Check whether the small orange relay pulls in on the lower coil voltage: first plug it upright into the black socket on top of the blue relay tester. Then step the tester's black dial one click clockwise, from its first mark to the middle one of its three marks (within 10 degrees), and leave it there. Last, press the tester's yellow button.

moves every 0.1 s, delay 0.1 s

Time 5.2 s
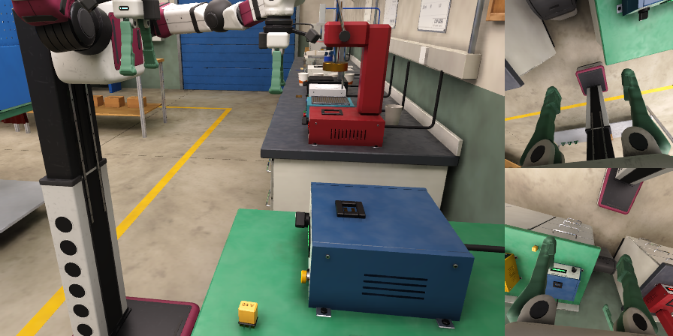C521 R442524447500600500513500599100e394456415 L513540487500600500487500401100e476497533

hold
R500501500 L500501500
R500505500e500506500 L500505500e500506500
R500511500e500512500 L500511500e500512500
R500516500e500517500 L500516500e500517500
R500521500e500519500 L500520500e500521500
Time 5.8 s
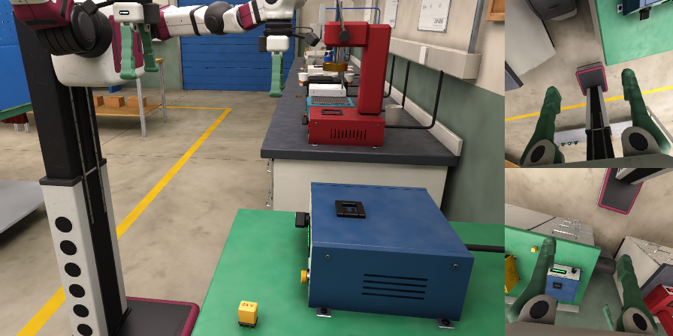C521 R442527447500600500513500599100e394459415 L513543487500600500487500401100e476500533

R500525501e501520500 L500525500e500525500
R500525501e502520500 L500526500e500525500
R500520500e500520500 L500521501e500521500
R500519500e500520500 L500520501e500520500
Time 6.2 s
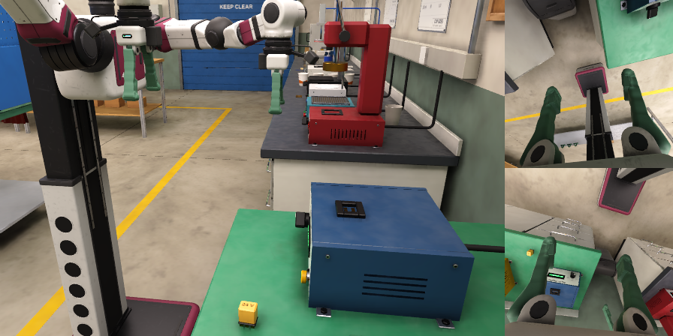C521 R442538447500600500513500599100e394467415 L513553486500600500487500401100e476510533

R500519500e500520500 L500519500e500520500
R500520500e500520500 L500519500e500520500
R500520500e500520500 L500520500e500520500
R500519500e500520500 L500520500e500520500
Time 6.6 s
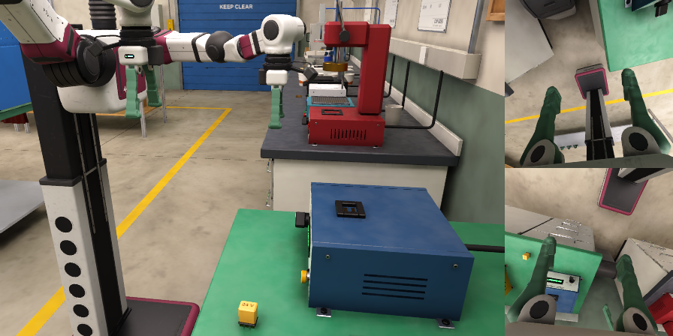C521 R442546447500600500513500599100e394476415 L513562486500600500487500401100e476519533

R500519500e500520500 L500520500e500520500
R500519501e500520500 L500518501e500519500
R499521501e500521500 L499520501e500521500
R499521500e500521500 L500521500e500521500
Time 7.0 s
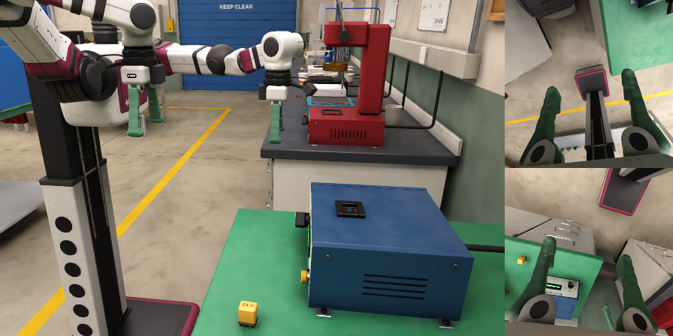C521 R442554447500600500513500599100e394485415 L513570486500600500487500401100e476528533

R500519500e500520500 L500520500e500520500
R500519500e500520500 L500519500e500520500
R500519500e500520500 L500519500e500519500
R500519500e500520500 L500519500e500519500
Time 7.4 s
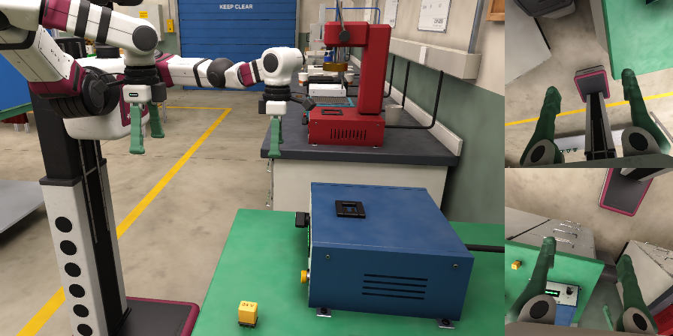C521 R442564447500600500513500599100e394494415 L513580487500600500487500401100e476537533

R500519500e500520500 L500519500e500520500
R500517500e499520500 L500517501e500518500
R500513500e498518501 L500513501e500513500
R500507501e499511501 L500507500
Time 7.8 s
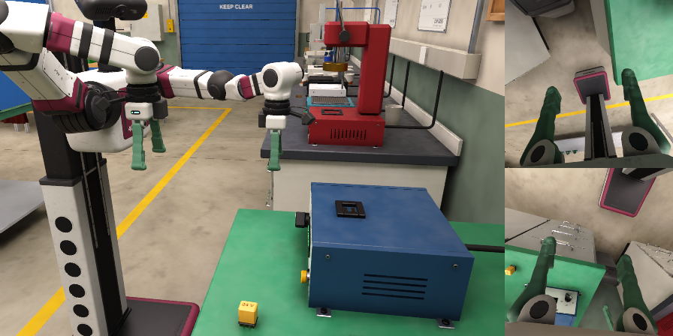C521 R442572447500600500513500599100e394503415 L513588487500600500487500401100e476545533

hold
hold
hold
hold
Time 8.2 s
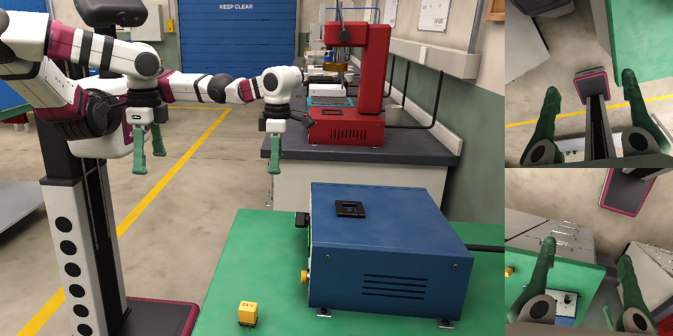C521 R442574447500600500513500599100e393506415 L513590487500600500487500401100e476547533

R511505495506509500500
R523509490512519501500
R531513486517527501500
R535515485521533500500
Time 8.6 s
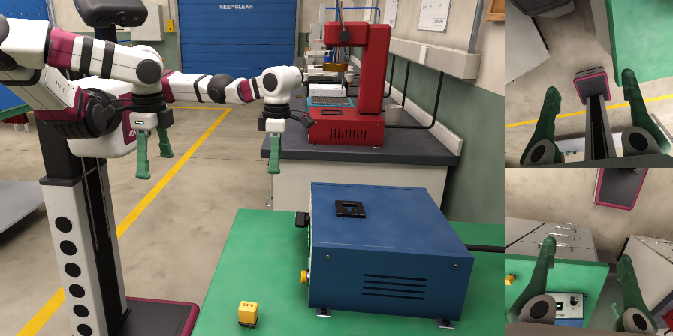C521 R447576445500600509527491596100e396509412 L513590487500600500487500401100e476547533

R538515484525537499500
R539515483528539497500
R540515480530540494500
R540514478530541492500
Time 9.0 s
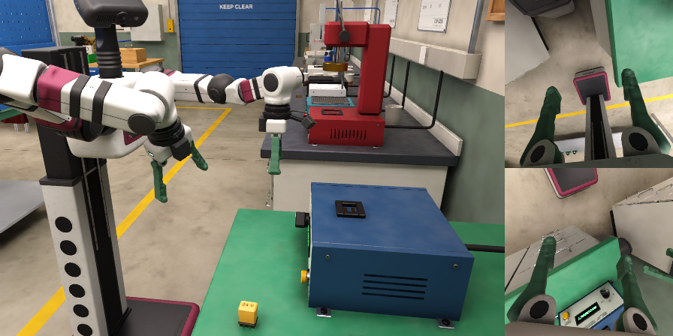C521 R463582438514590542570461560100e397523404 L513590487500600500487500401100e476547533

R540513476529541489500e480550487
R538510475528541486495e476551492
R534508472527542485500e474546497
R529507469525542485490e474556502
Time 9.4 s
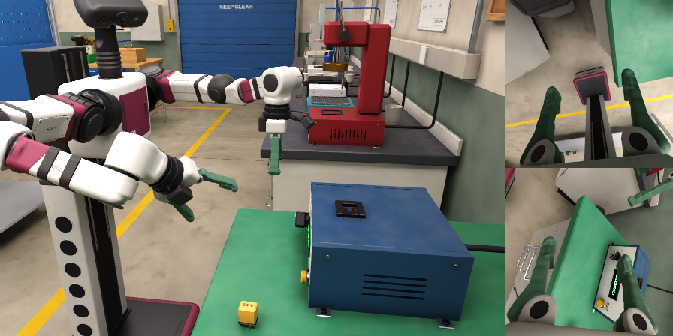C521 R480588428557560555577438488100e389544398 L513590486500600500487500401100e476547533

R524505466523543484500e474567508
R520502465523543483491
R514500465522542485500
R510497466521540485492
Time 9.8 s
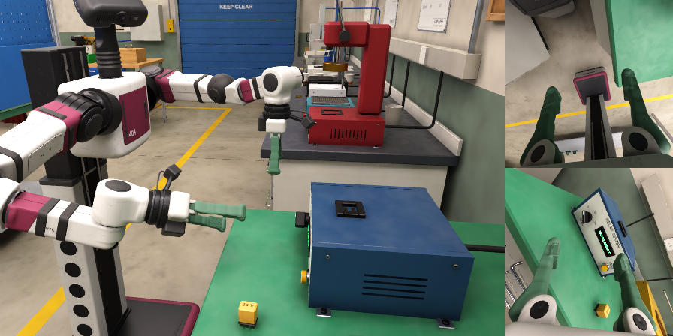C521 R490590413594527522534441427086e378571402 L513590486500600500487500401100e476547533

R507497465522540485500
R505496463524541485493
R503497462525543485500 L500500500
R503499463525543486493
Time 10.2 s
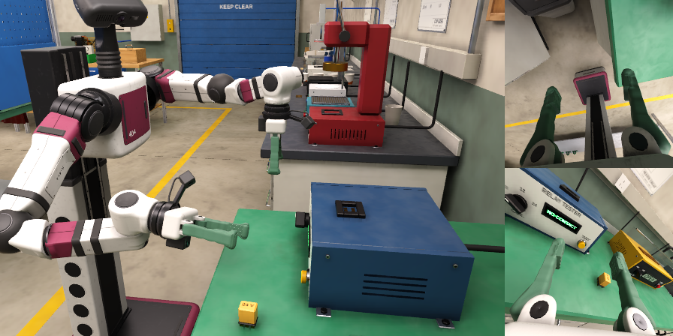C521 R494589397594508468472470409074e383599415 L513590487500600500487500401100e476547533

R503500465524544489500
R501501468523545492493
R500502472521545496500
R500501477519544500500
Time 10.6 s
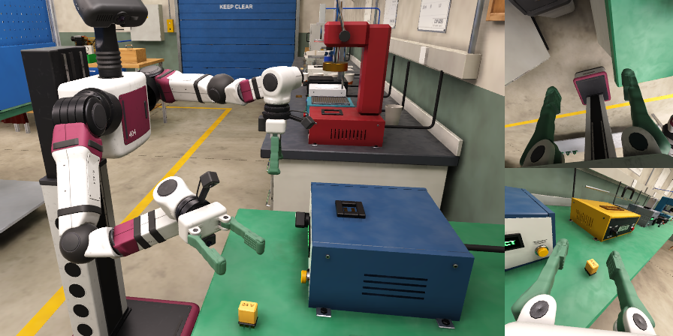C521 R495590382564513424424504436065e411612429 L513590486500600500487500401100e476547533

R501500484516540503500
R503500491512534506500
R504501496507527508500
R504503500502518510500
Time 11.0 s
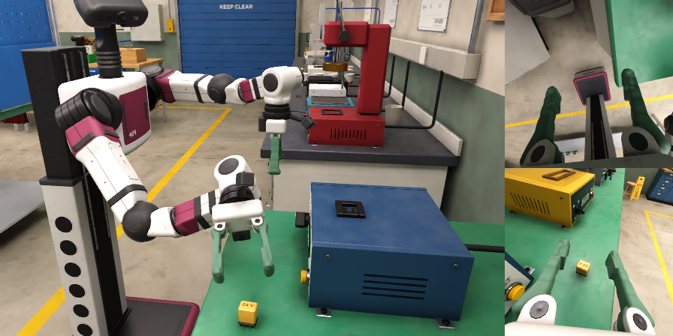C521 R495591373510535407401512494062e442600435 L513590486500600500487500401100e476547533

R503503502499510508500
hold
hold
hold
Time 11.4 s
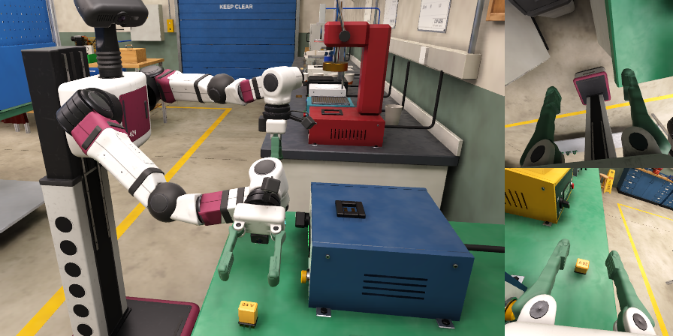C521 R497593373483537409402500518062e452593439 L513590486500600500487500401100e476547533

hold
R500505497 L500500501
R500510495500500501482
R499515493500501501500
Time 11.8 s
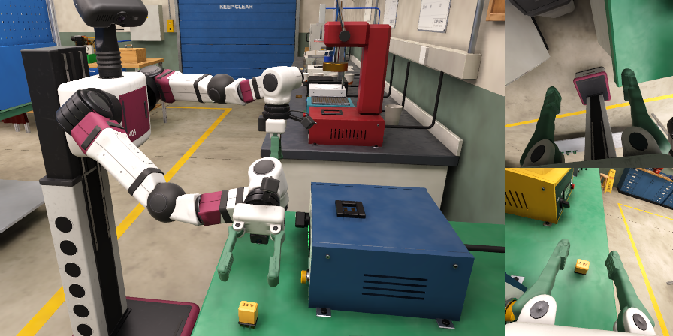C521 R496593372483537409402500518062e452593439 L513590487500600500487500401100e476547533

R498519491
R498521492501501500500
R499520494
R500515498
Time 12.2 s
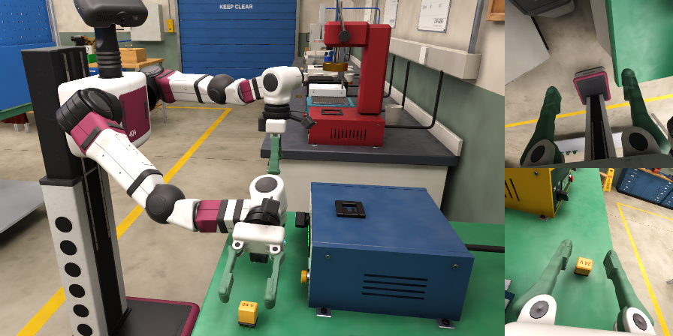C521 R496601369481538409402499520050e451593438 L513590487500600500487500401100e476547533

R500510500
R500505500
hold
hold
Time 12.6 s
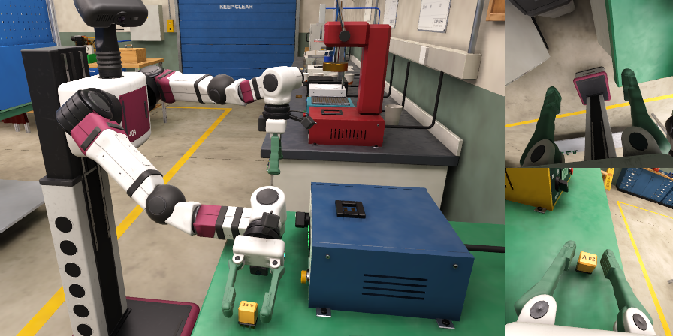C521 R496606368481538409402499520044e451594439 L513590487500600500487500401100e476547533

R500500501500500500460
R500500501500500500460 L500500500
R500500500500500500460
hold
R500499500500500500460
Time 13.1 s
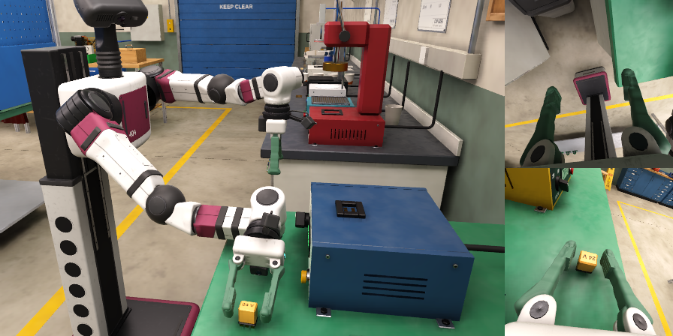C521 R496606368482538409402499520043e451594439 L513590487500600500487500401100e476547533

hold
hold
hold
hold
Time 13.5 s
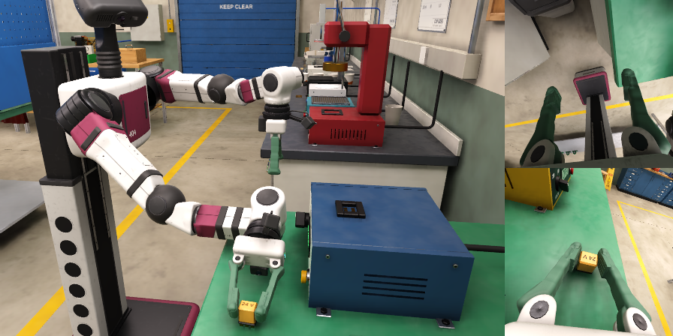C521 R496606368482538409402499520026e451594439 L513590487500600500487500401100e476547533

hold
hold
hold
R501493502500496500500
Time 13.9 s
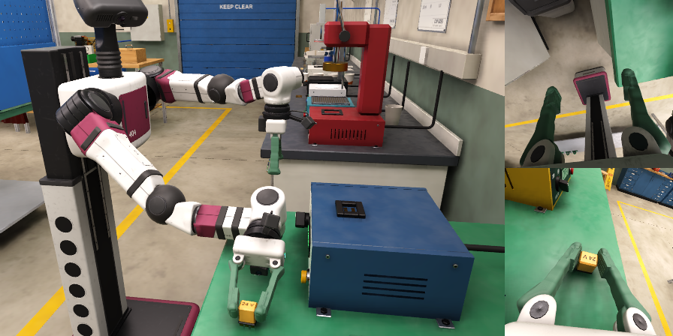C521 R496606368482538409402499520025e451594439 L513590487500600500487500401100e476547533

R503485503500492500500
R505478505499488500500
R506472508499485500500
R507471510500483500500
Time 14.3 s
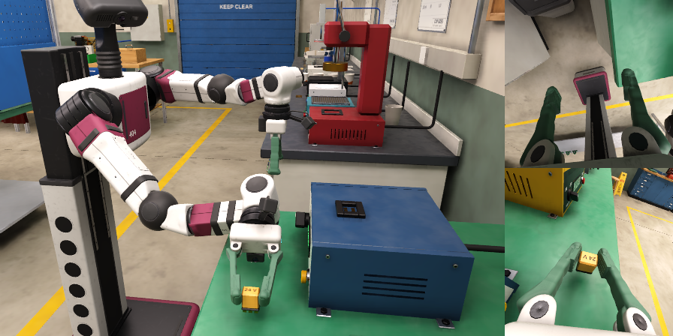C521 R498599370495538407400499505025e447597437 L513590487500600500487500401100e476547533

R508473511500482500500
R508476512500482500500
R508478513500483500500
R509479515500482499500
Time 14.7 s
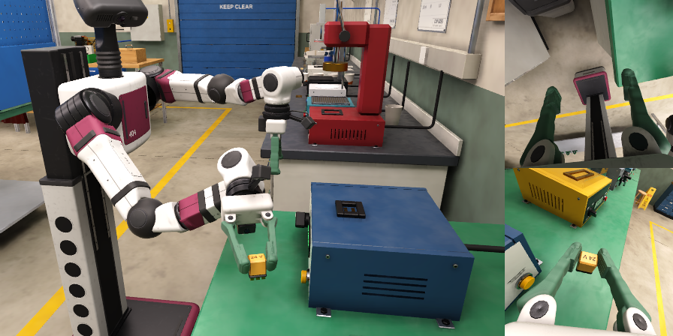C521 R501588375520538410403499478025e442600434 L513590487500600500487500401100e476547533

R508481516500482499500
R508481516500482500500
R508483517500482500500
R508484518500482500500
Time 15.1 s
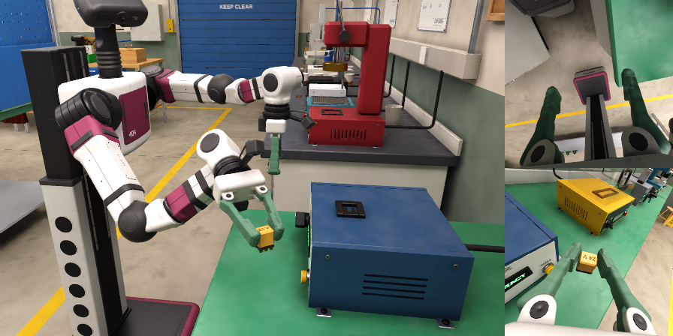C521 R505579382544538419412500452025e438601431 L513590487500600500487500401100e476547533

R509483518500482500500
R510484518500482500500
R511485518500482500500
R514486518500481500500
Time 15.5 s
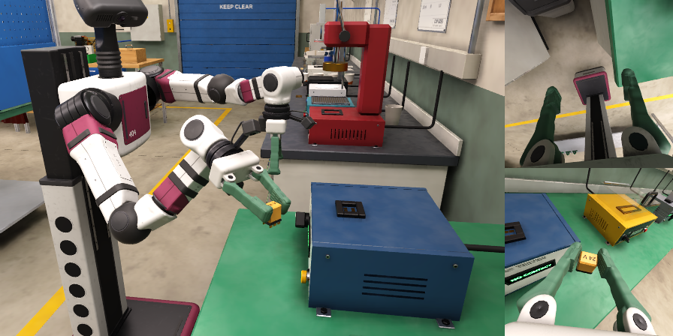C521 R509573389562537431426500433025e435599426 L513590487500600500487500401100e476547533

R517488518500481499500
R521490519501482499500
R527493519501482500500
R535496519500481500500
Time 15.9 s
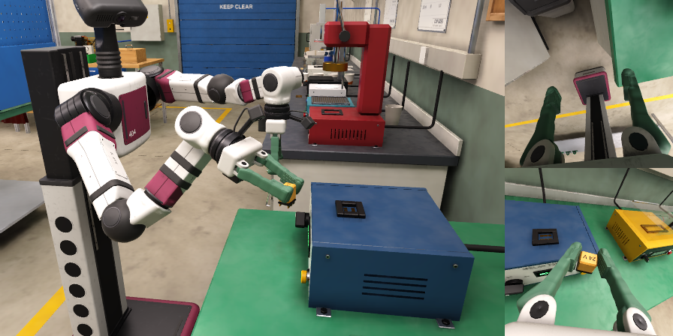C521 R517567399581537454451500413025e434594421 L513590486500600500487500401100e476547533

R542500520500481500500
R546502520500482499500
R545503518500484499500
R535503514500487499500
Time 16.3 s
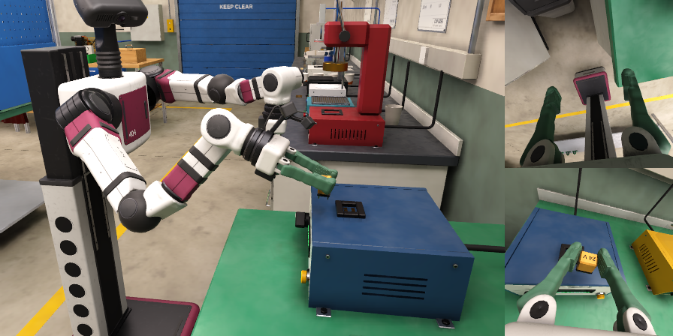C521 R536567407590537478476499403025e442591424 L513590487500600500487500401100e476547533

R523502509500491500500
R511501504
R503500501
hold
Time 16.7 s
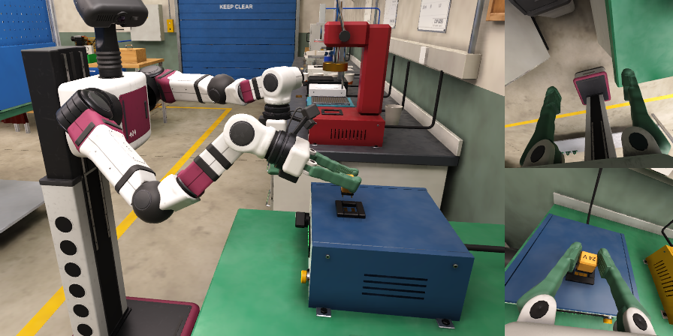C521 R545568410592537488487499401025e448587427 L513590487500600500487500401100e476547533

hold
R502503500
R503506500
R504508500
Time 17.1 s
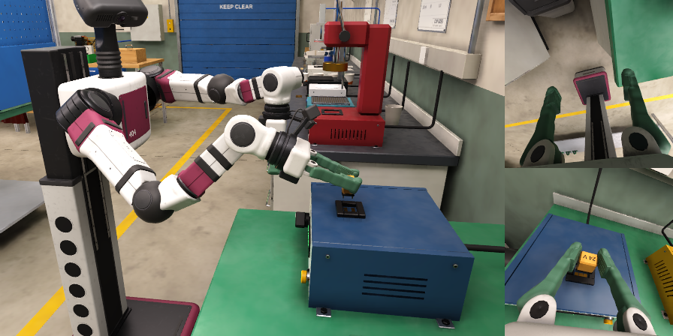C521 R545569410592537488487499401025e448587428 L513590487500600500487500401100e476547533

R504510500500499500500
R503510500
R501509499
R500508500
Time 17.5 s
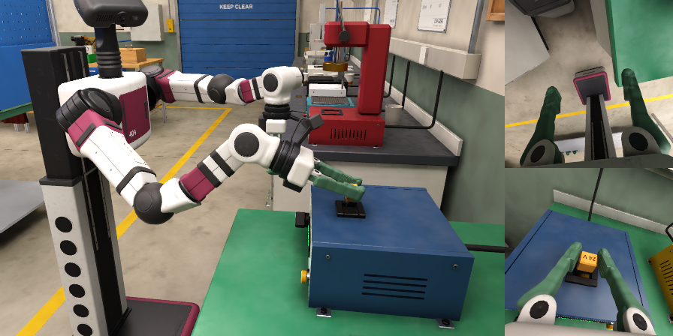C521 R547573410592537488488500401025e448589429 L513590487500600500487500401100e476547533

R500507501
R500507500
R500506500
hold
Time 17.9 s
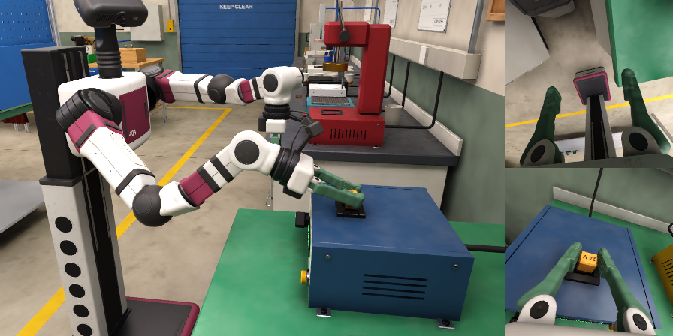C521 R547576410592537488488500401025e447590430 L513590487500600500487500401100e476547533

hold
hold
R500503500500500501513
hold
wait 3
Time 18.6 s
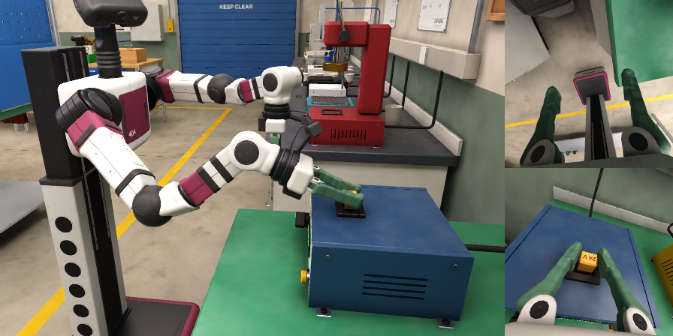C521 R547576410592537488488499401025e447591430 L513590487500600500487500401100e476547533

hold
hold
hold
R498498500500500500506
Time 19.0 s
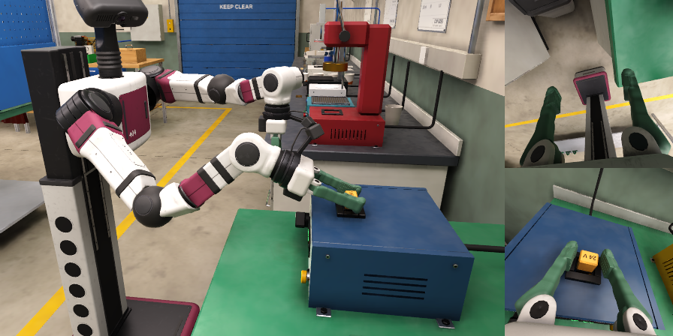C521 R547577410592538488488499401039e447591430 L513590487500600500487500401100e476547533

R493492501
R485486503501501500500
R473485510504502498500
R464487517507503497506
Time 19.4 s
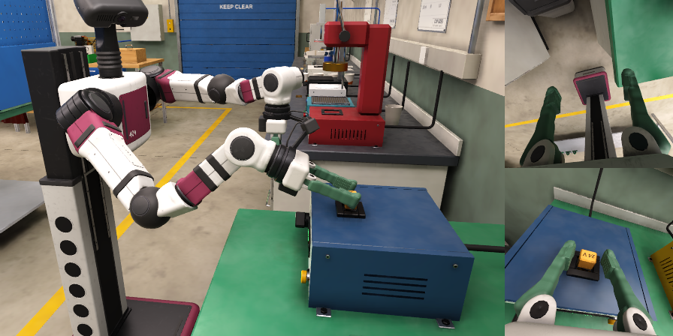C521 R544574411592538488487500401045e445591428 L513590487500600500487500401100e476547533

R460496524511505496500
R461506530514506495500
R465516532515507495500
R469524530516507494500
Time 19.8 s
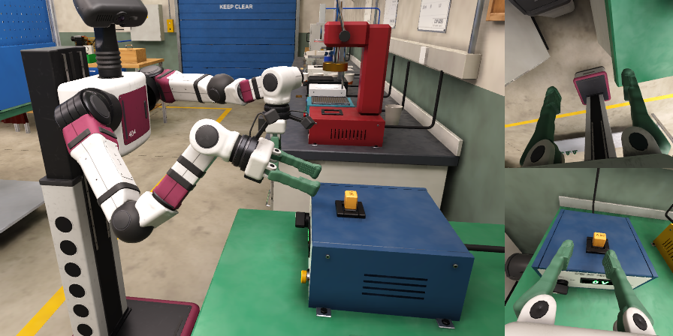C521 R529572419593534487481513403051e435600428 L513590486500600500487500401100e476547533

R477534525517507494500
R486542519516507495500
R498544514513506496500
R507540509510505496500
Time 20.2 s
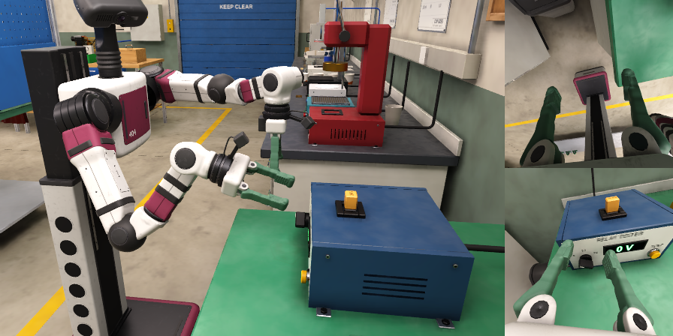C521 R516586432594529484473540413051e425616446 L513590487500600500487500401100e476547533

R513528504
R515517500502501499500
R514510498
R512507498
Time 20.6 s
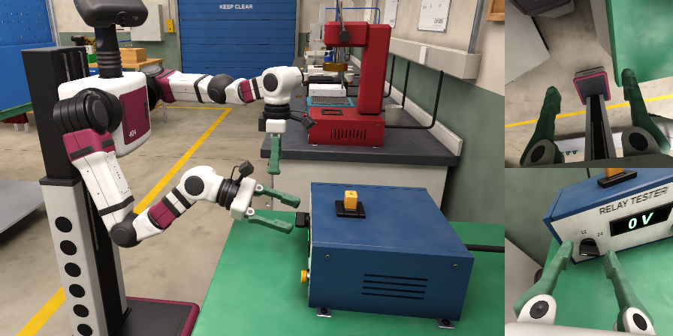C521 R521599434595527482470549418051e422620457 L513590487500600500487500401100e476547533

R507504499
R502501500
hold
hold
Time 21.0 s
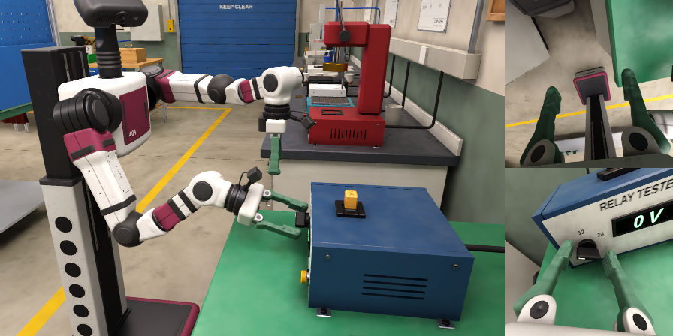C521 R525601433595527482470550418051e423620457 L513590487500600500487500401100e476547533

hold
R500500500500500500460
R500500500500500500460
R500500500500500500460
hold
R499500500500500500460
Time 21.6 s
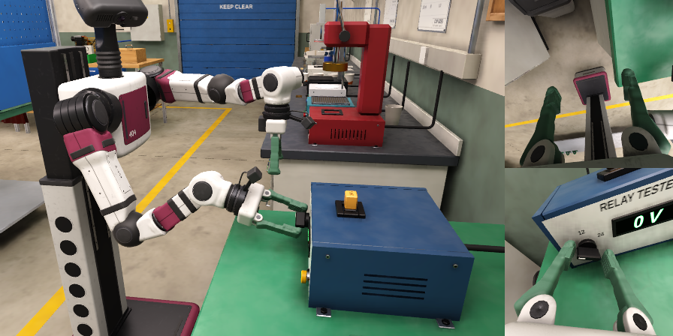C521 R525601433595527482470550418044e423620457 L513590487500600500487500401100e476547533

R499500500500500501462
hold
hold
R499501499501500500500
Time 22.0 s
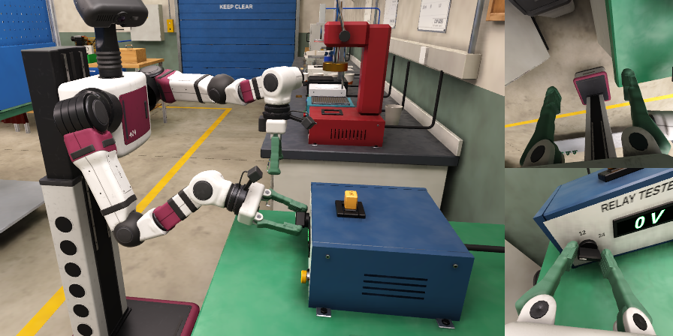C521 R525601433595527482471550418036e424620456 L513590487500600500487500401100e476547533

R499501500505500499500
R499501500511500499500
R499501500515500498500
R499501500517500498500
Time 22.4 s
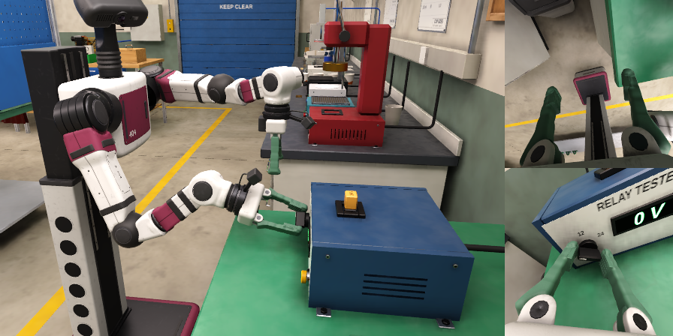C521 R525601433595527484471556423036e423619455 L513590487500600500487500401100e476547533

R499501500519500498500
R499501500519500498500
R499501500519500498500
R499501500519500498500
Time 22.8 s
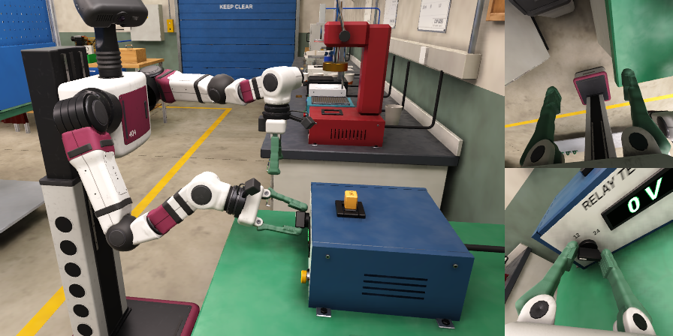C521 R525601434596527492473576440036e422619450 L513590487500600500487500401100e476547533

R499501500519500498500
R499501500518500498500
R499501500518500498500
R499500500519500498500
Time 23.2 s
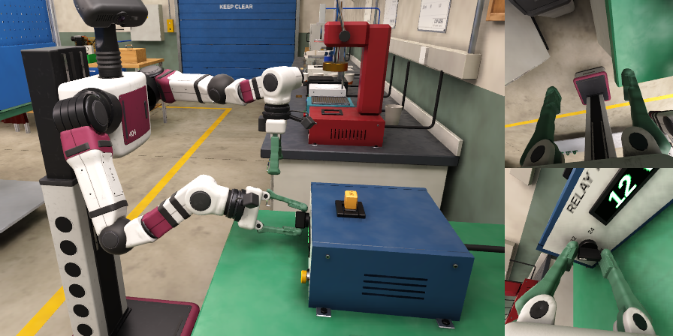C521 R525601434597524500477591467036e420618446 L513590487500600500487500401100e476547533

R499500500519500498500
R499500500518500498500
R499500500516500498500
R499501500513500499500
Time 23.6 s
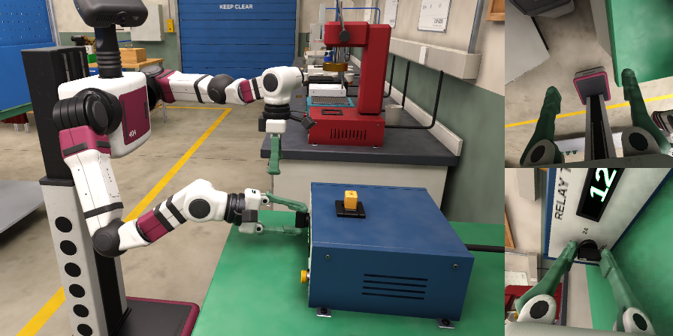C521 R525601434598520506480598493036e417617442 L513590487500600500487500401100e476547533

R499501500508500500500
hold
hold
R499501500500500501510
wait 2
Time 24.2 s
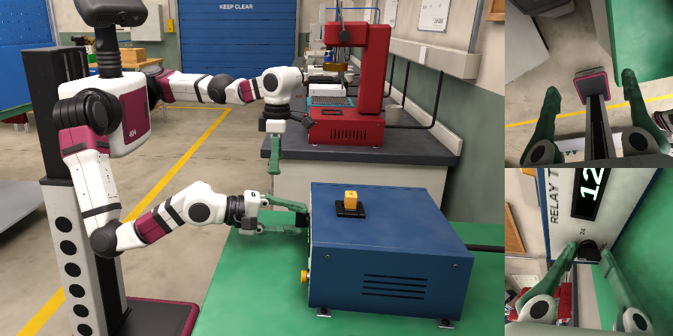C521 R525601434598518508482598503036e416617441 L513590487500600500487500401100e476547533

hold
hold
hold
R499498500
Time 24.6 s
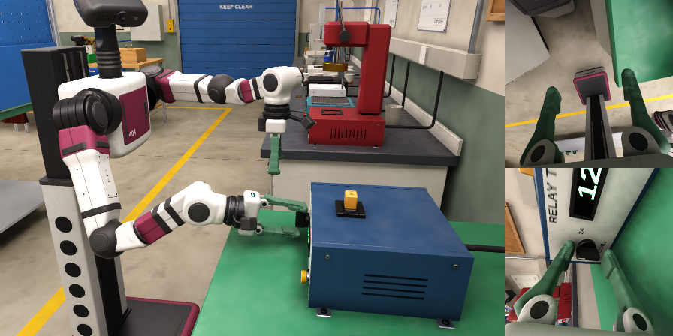C521 R525601434598519508481598503046e416617441 L513590487500600500487500401100e476547533

R491495500499500500500
R482493497497500501460
R476492487492499504460
R474494477486497507460
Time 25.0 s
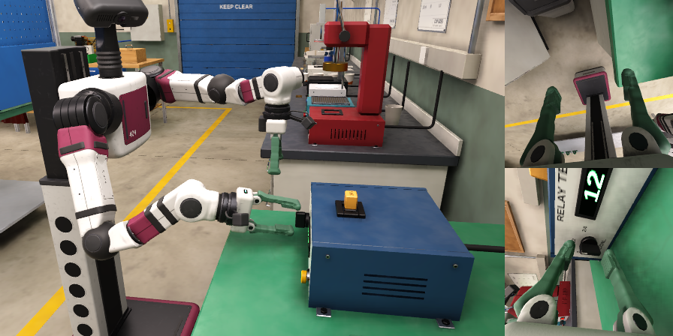C521 R519599432598521507479598499046e413617439 L513590487500600500487500401100e476547533

R480500469482497510500
R487505463480497511461
R491507461479496512500
R491507461478496512500
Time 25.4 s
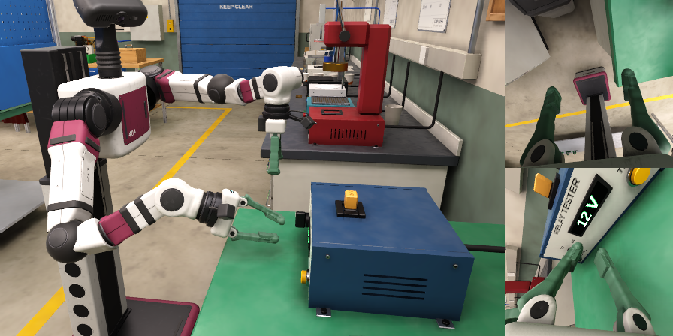C521 R511599418593537504466589471018e405606421 L513590486500600500487500401100e476547533

R490507461478497511500
R492508461479497511500
R503510462482497510500
R514512465486498507500
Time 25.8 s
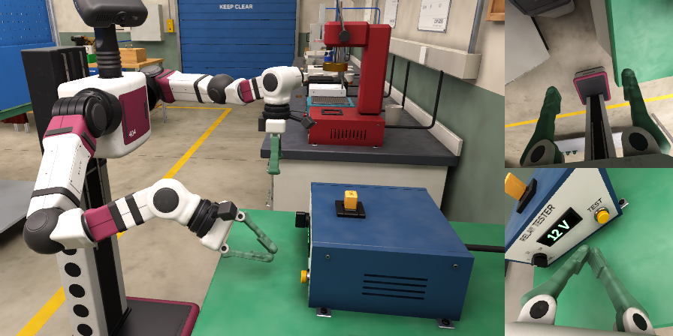C521 R508603401585552495455568443000e402594410 L513590487500600500487500401100e476547533

R517511476491499504500
R515508487496500502500
R508504495499501501500
R502501499
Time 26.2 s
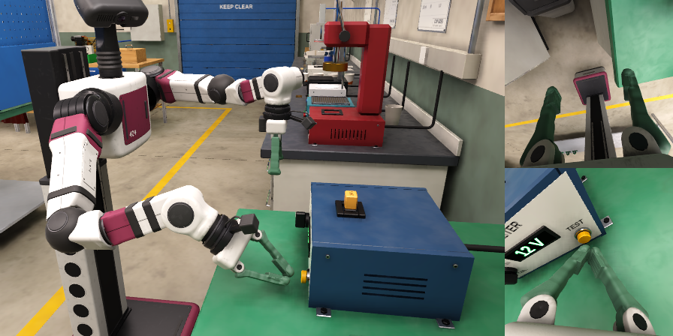C521 R515607391582556490452559435000e411594411 L513590487500600500487500401100e476547533

hold
hold
R504500500
R508500500
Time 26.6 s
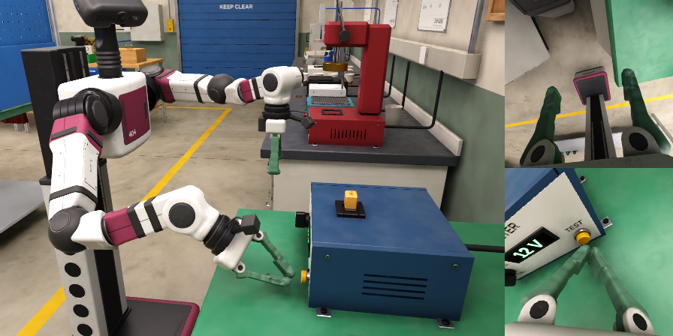C521 R515607391582556490452559435000e412594412 L513590487500600500487500401100e476547533

R508499499
R507499499
R505500500
R504500500
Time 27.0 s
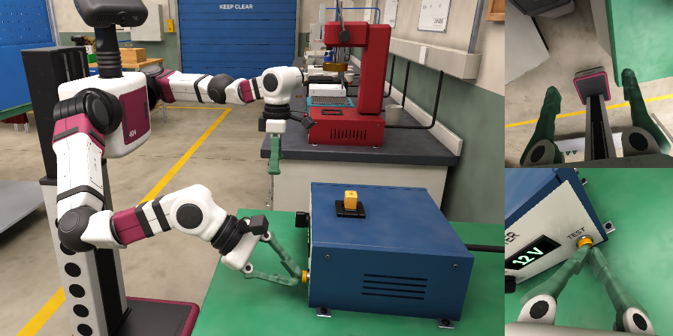C521 R518607390582556490451559435000e416595413 L513590487500600500487500401100e476547533

hold
R502500500
hold
hold
R494500501500500500540
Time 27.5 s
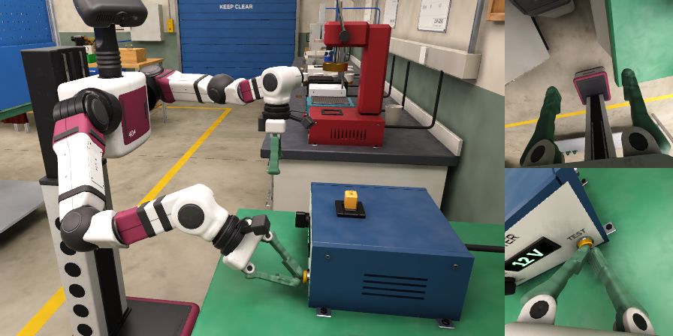C521 R519607390582556490451559435000e417595413 L513590487500600500487500401100e476547533

R486498502500500500540
R477492503500500500540
R471485503500500500540
R471480503500500500540
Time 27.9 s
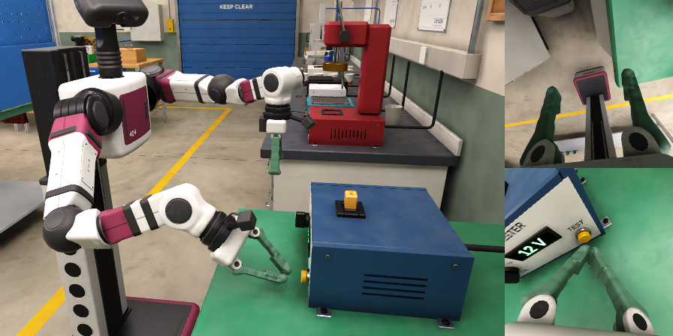C521 R512605391582556489451559435001e410593410 L513590487500600500487500401100e476547533

R475479504500500500540
R481483504500499500540
R488489503500499500540
R494494501501500500540
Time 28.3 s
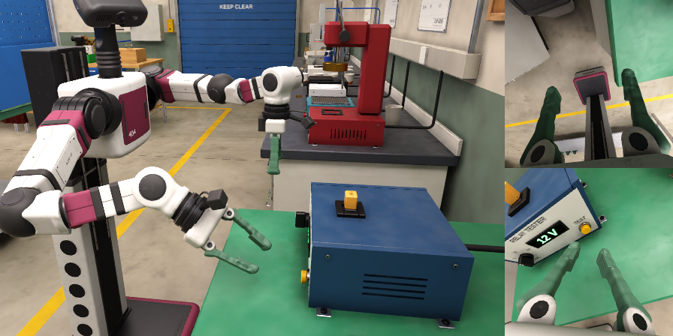C521 R502597393582556489452558435034e397580402 L513590487500600500487500401100e476547533

R498498500
hold
hold
hold
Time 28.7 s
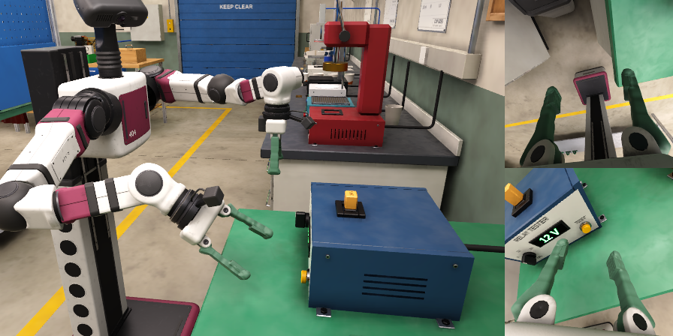C521 R501596393582556489451559435070e394576401 L513590487500600500487500401100e476547533

hold
hold
hold
hold
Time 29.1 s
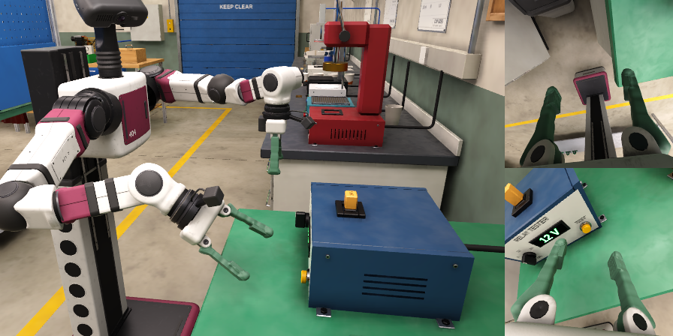C521 R501596393582556489451559435070e394576401 L513590487500600500487500401100e476547533

hold
hold
hold
hold
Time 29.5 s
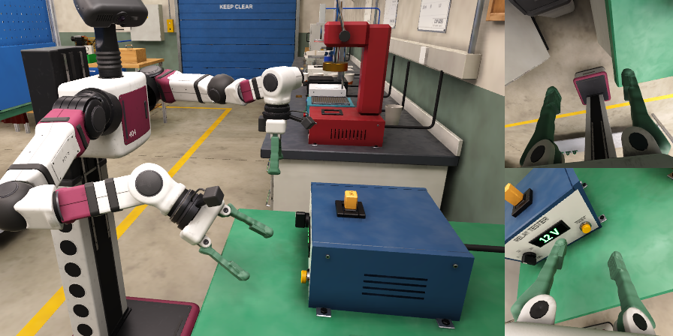C521 R501596393582556489451559435070e394576401 L513590487500600500487500401100e476547533

done
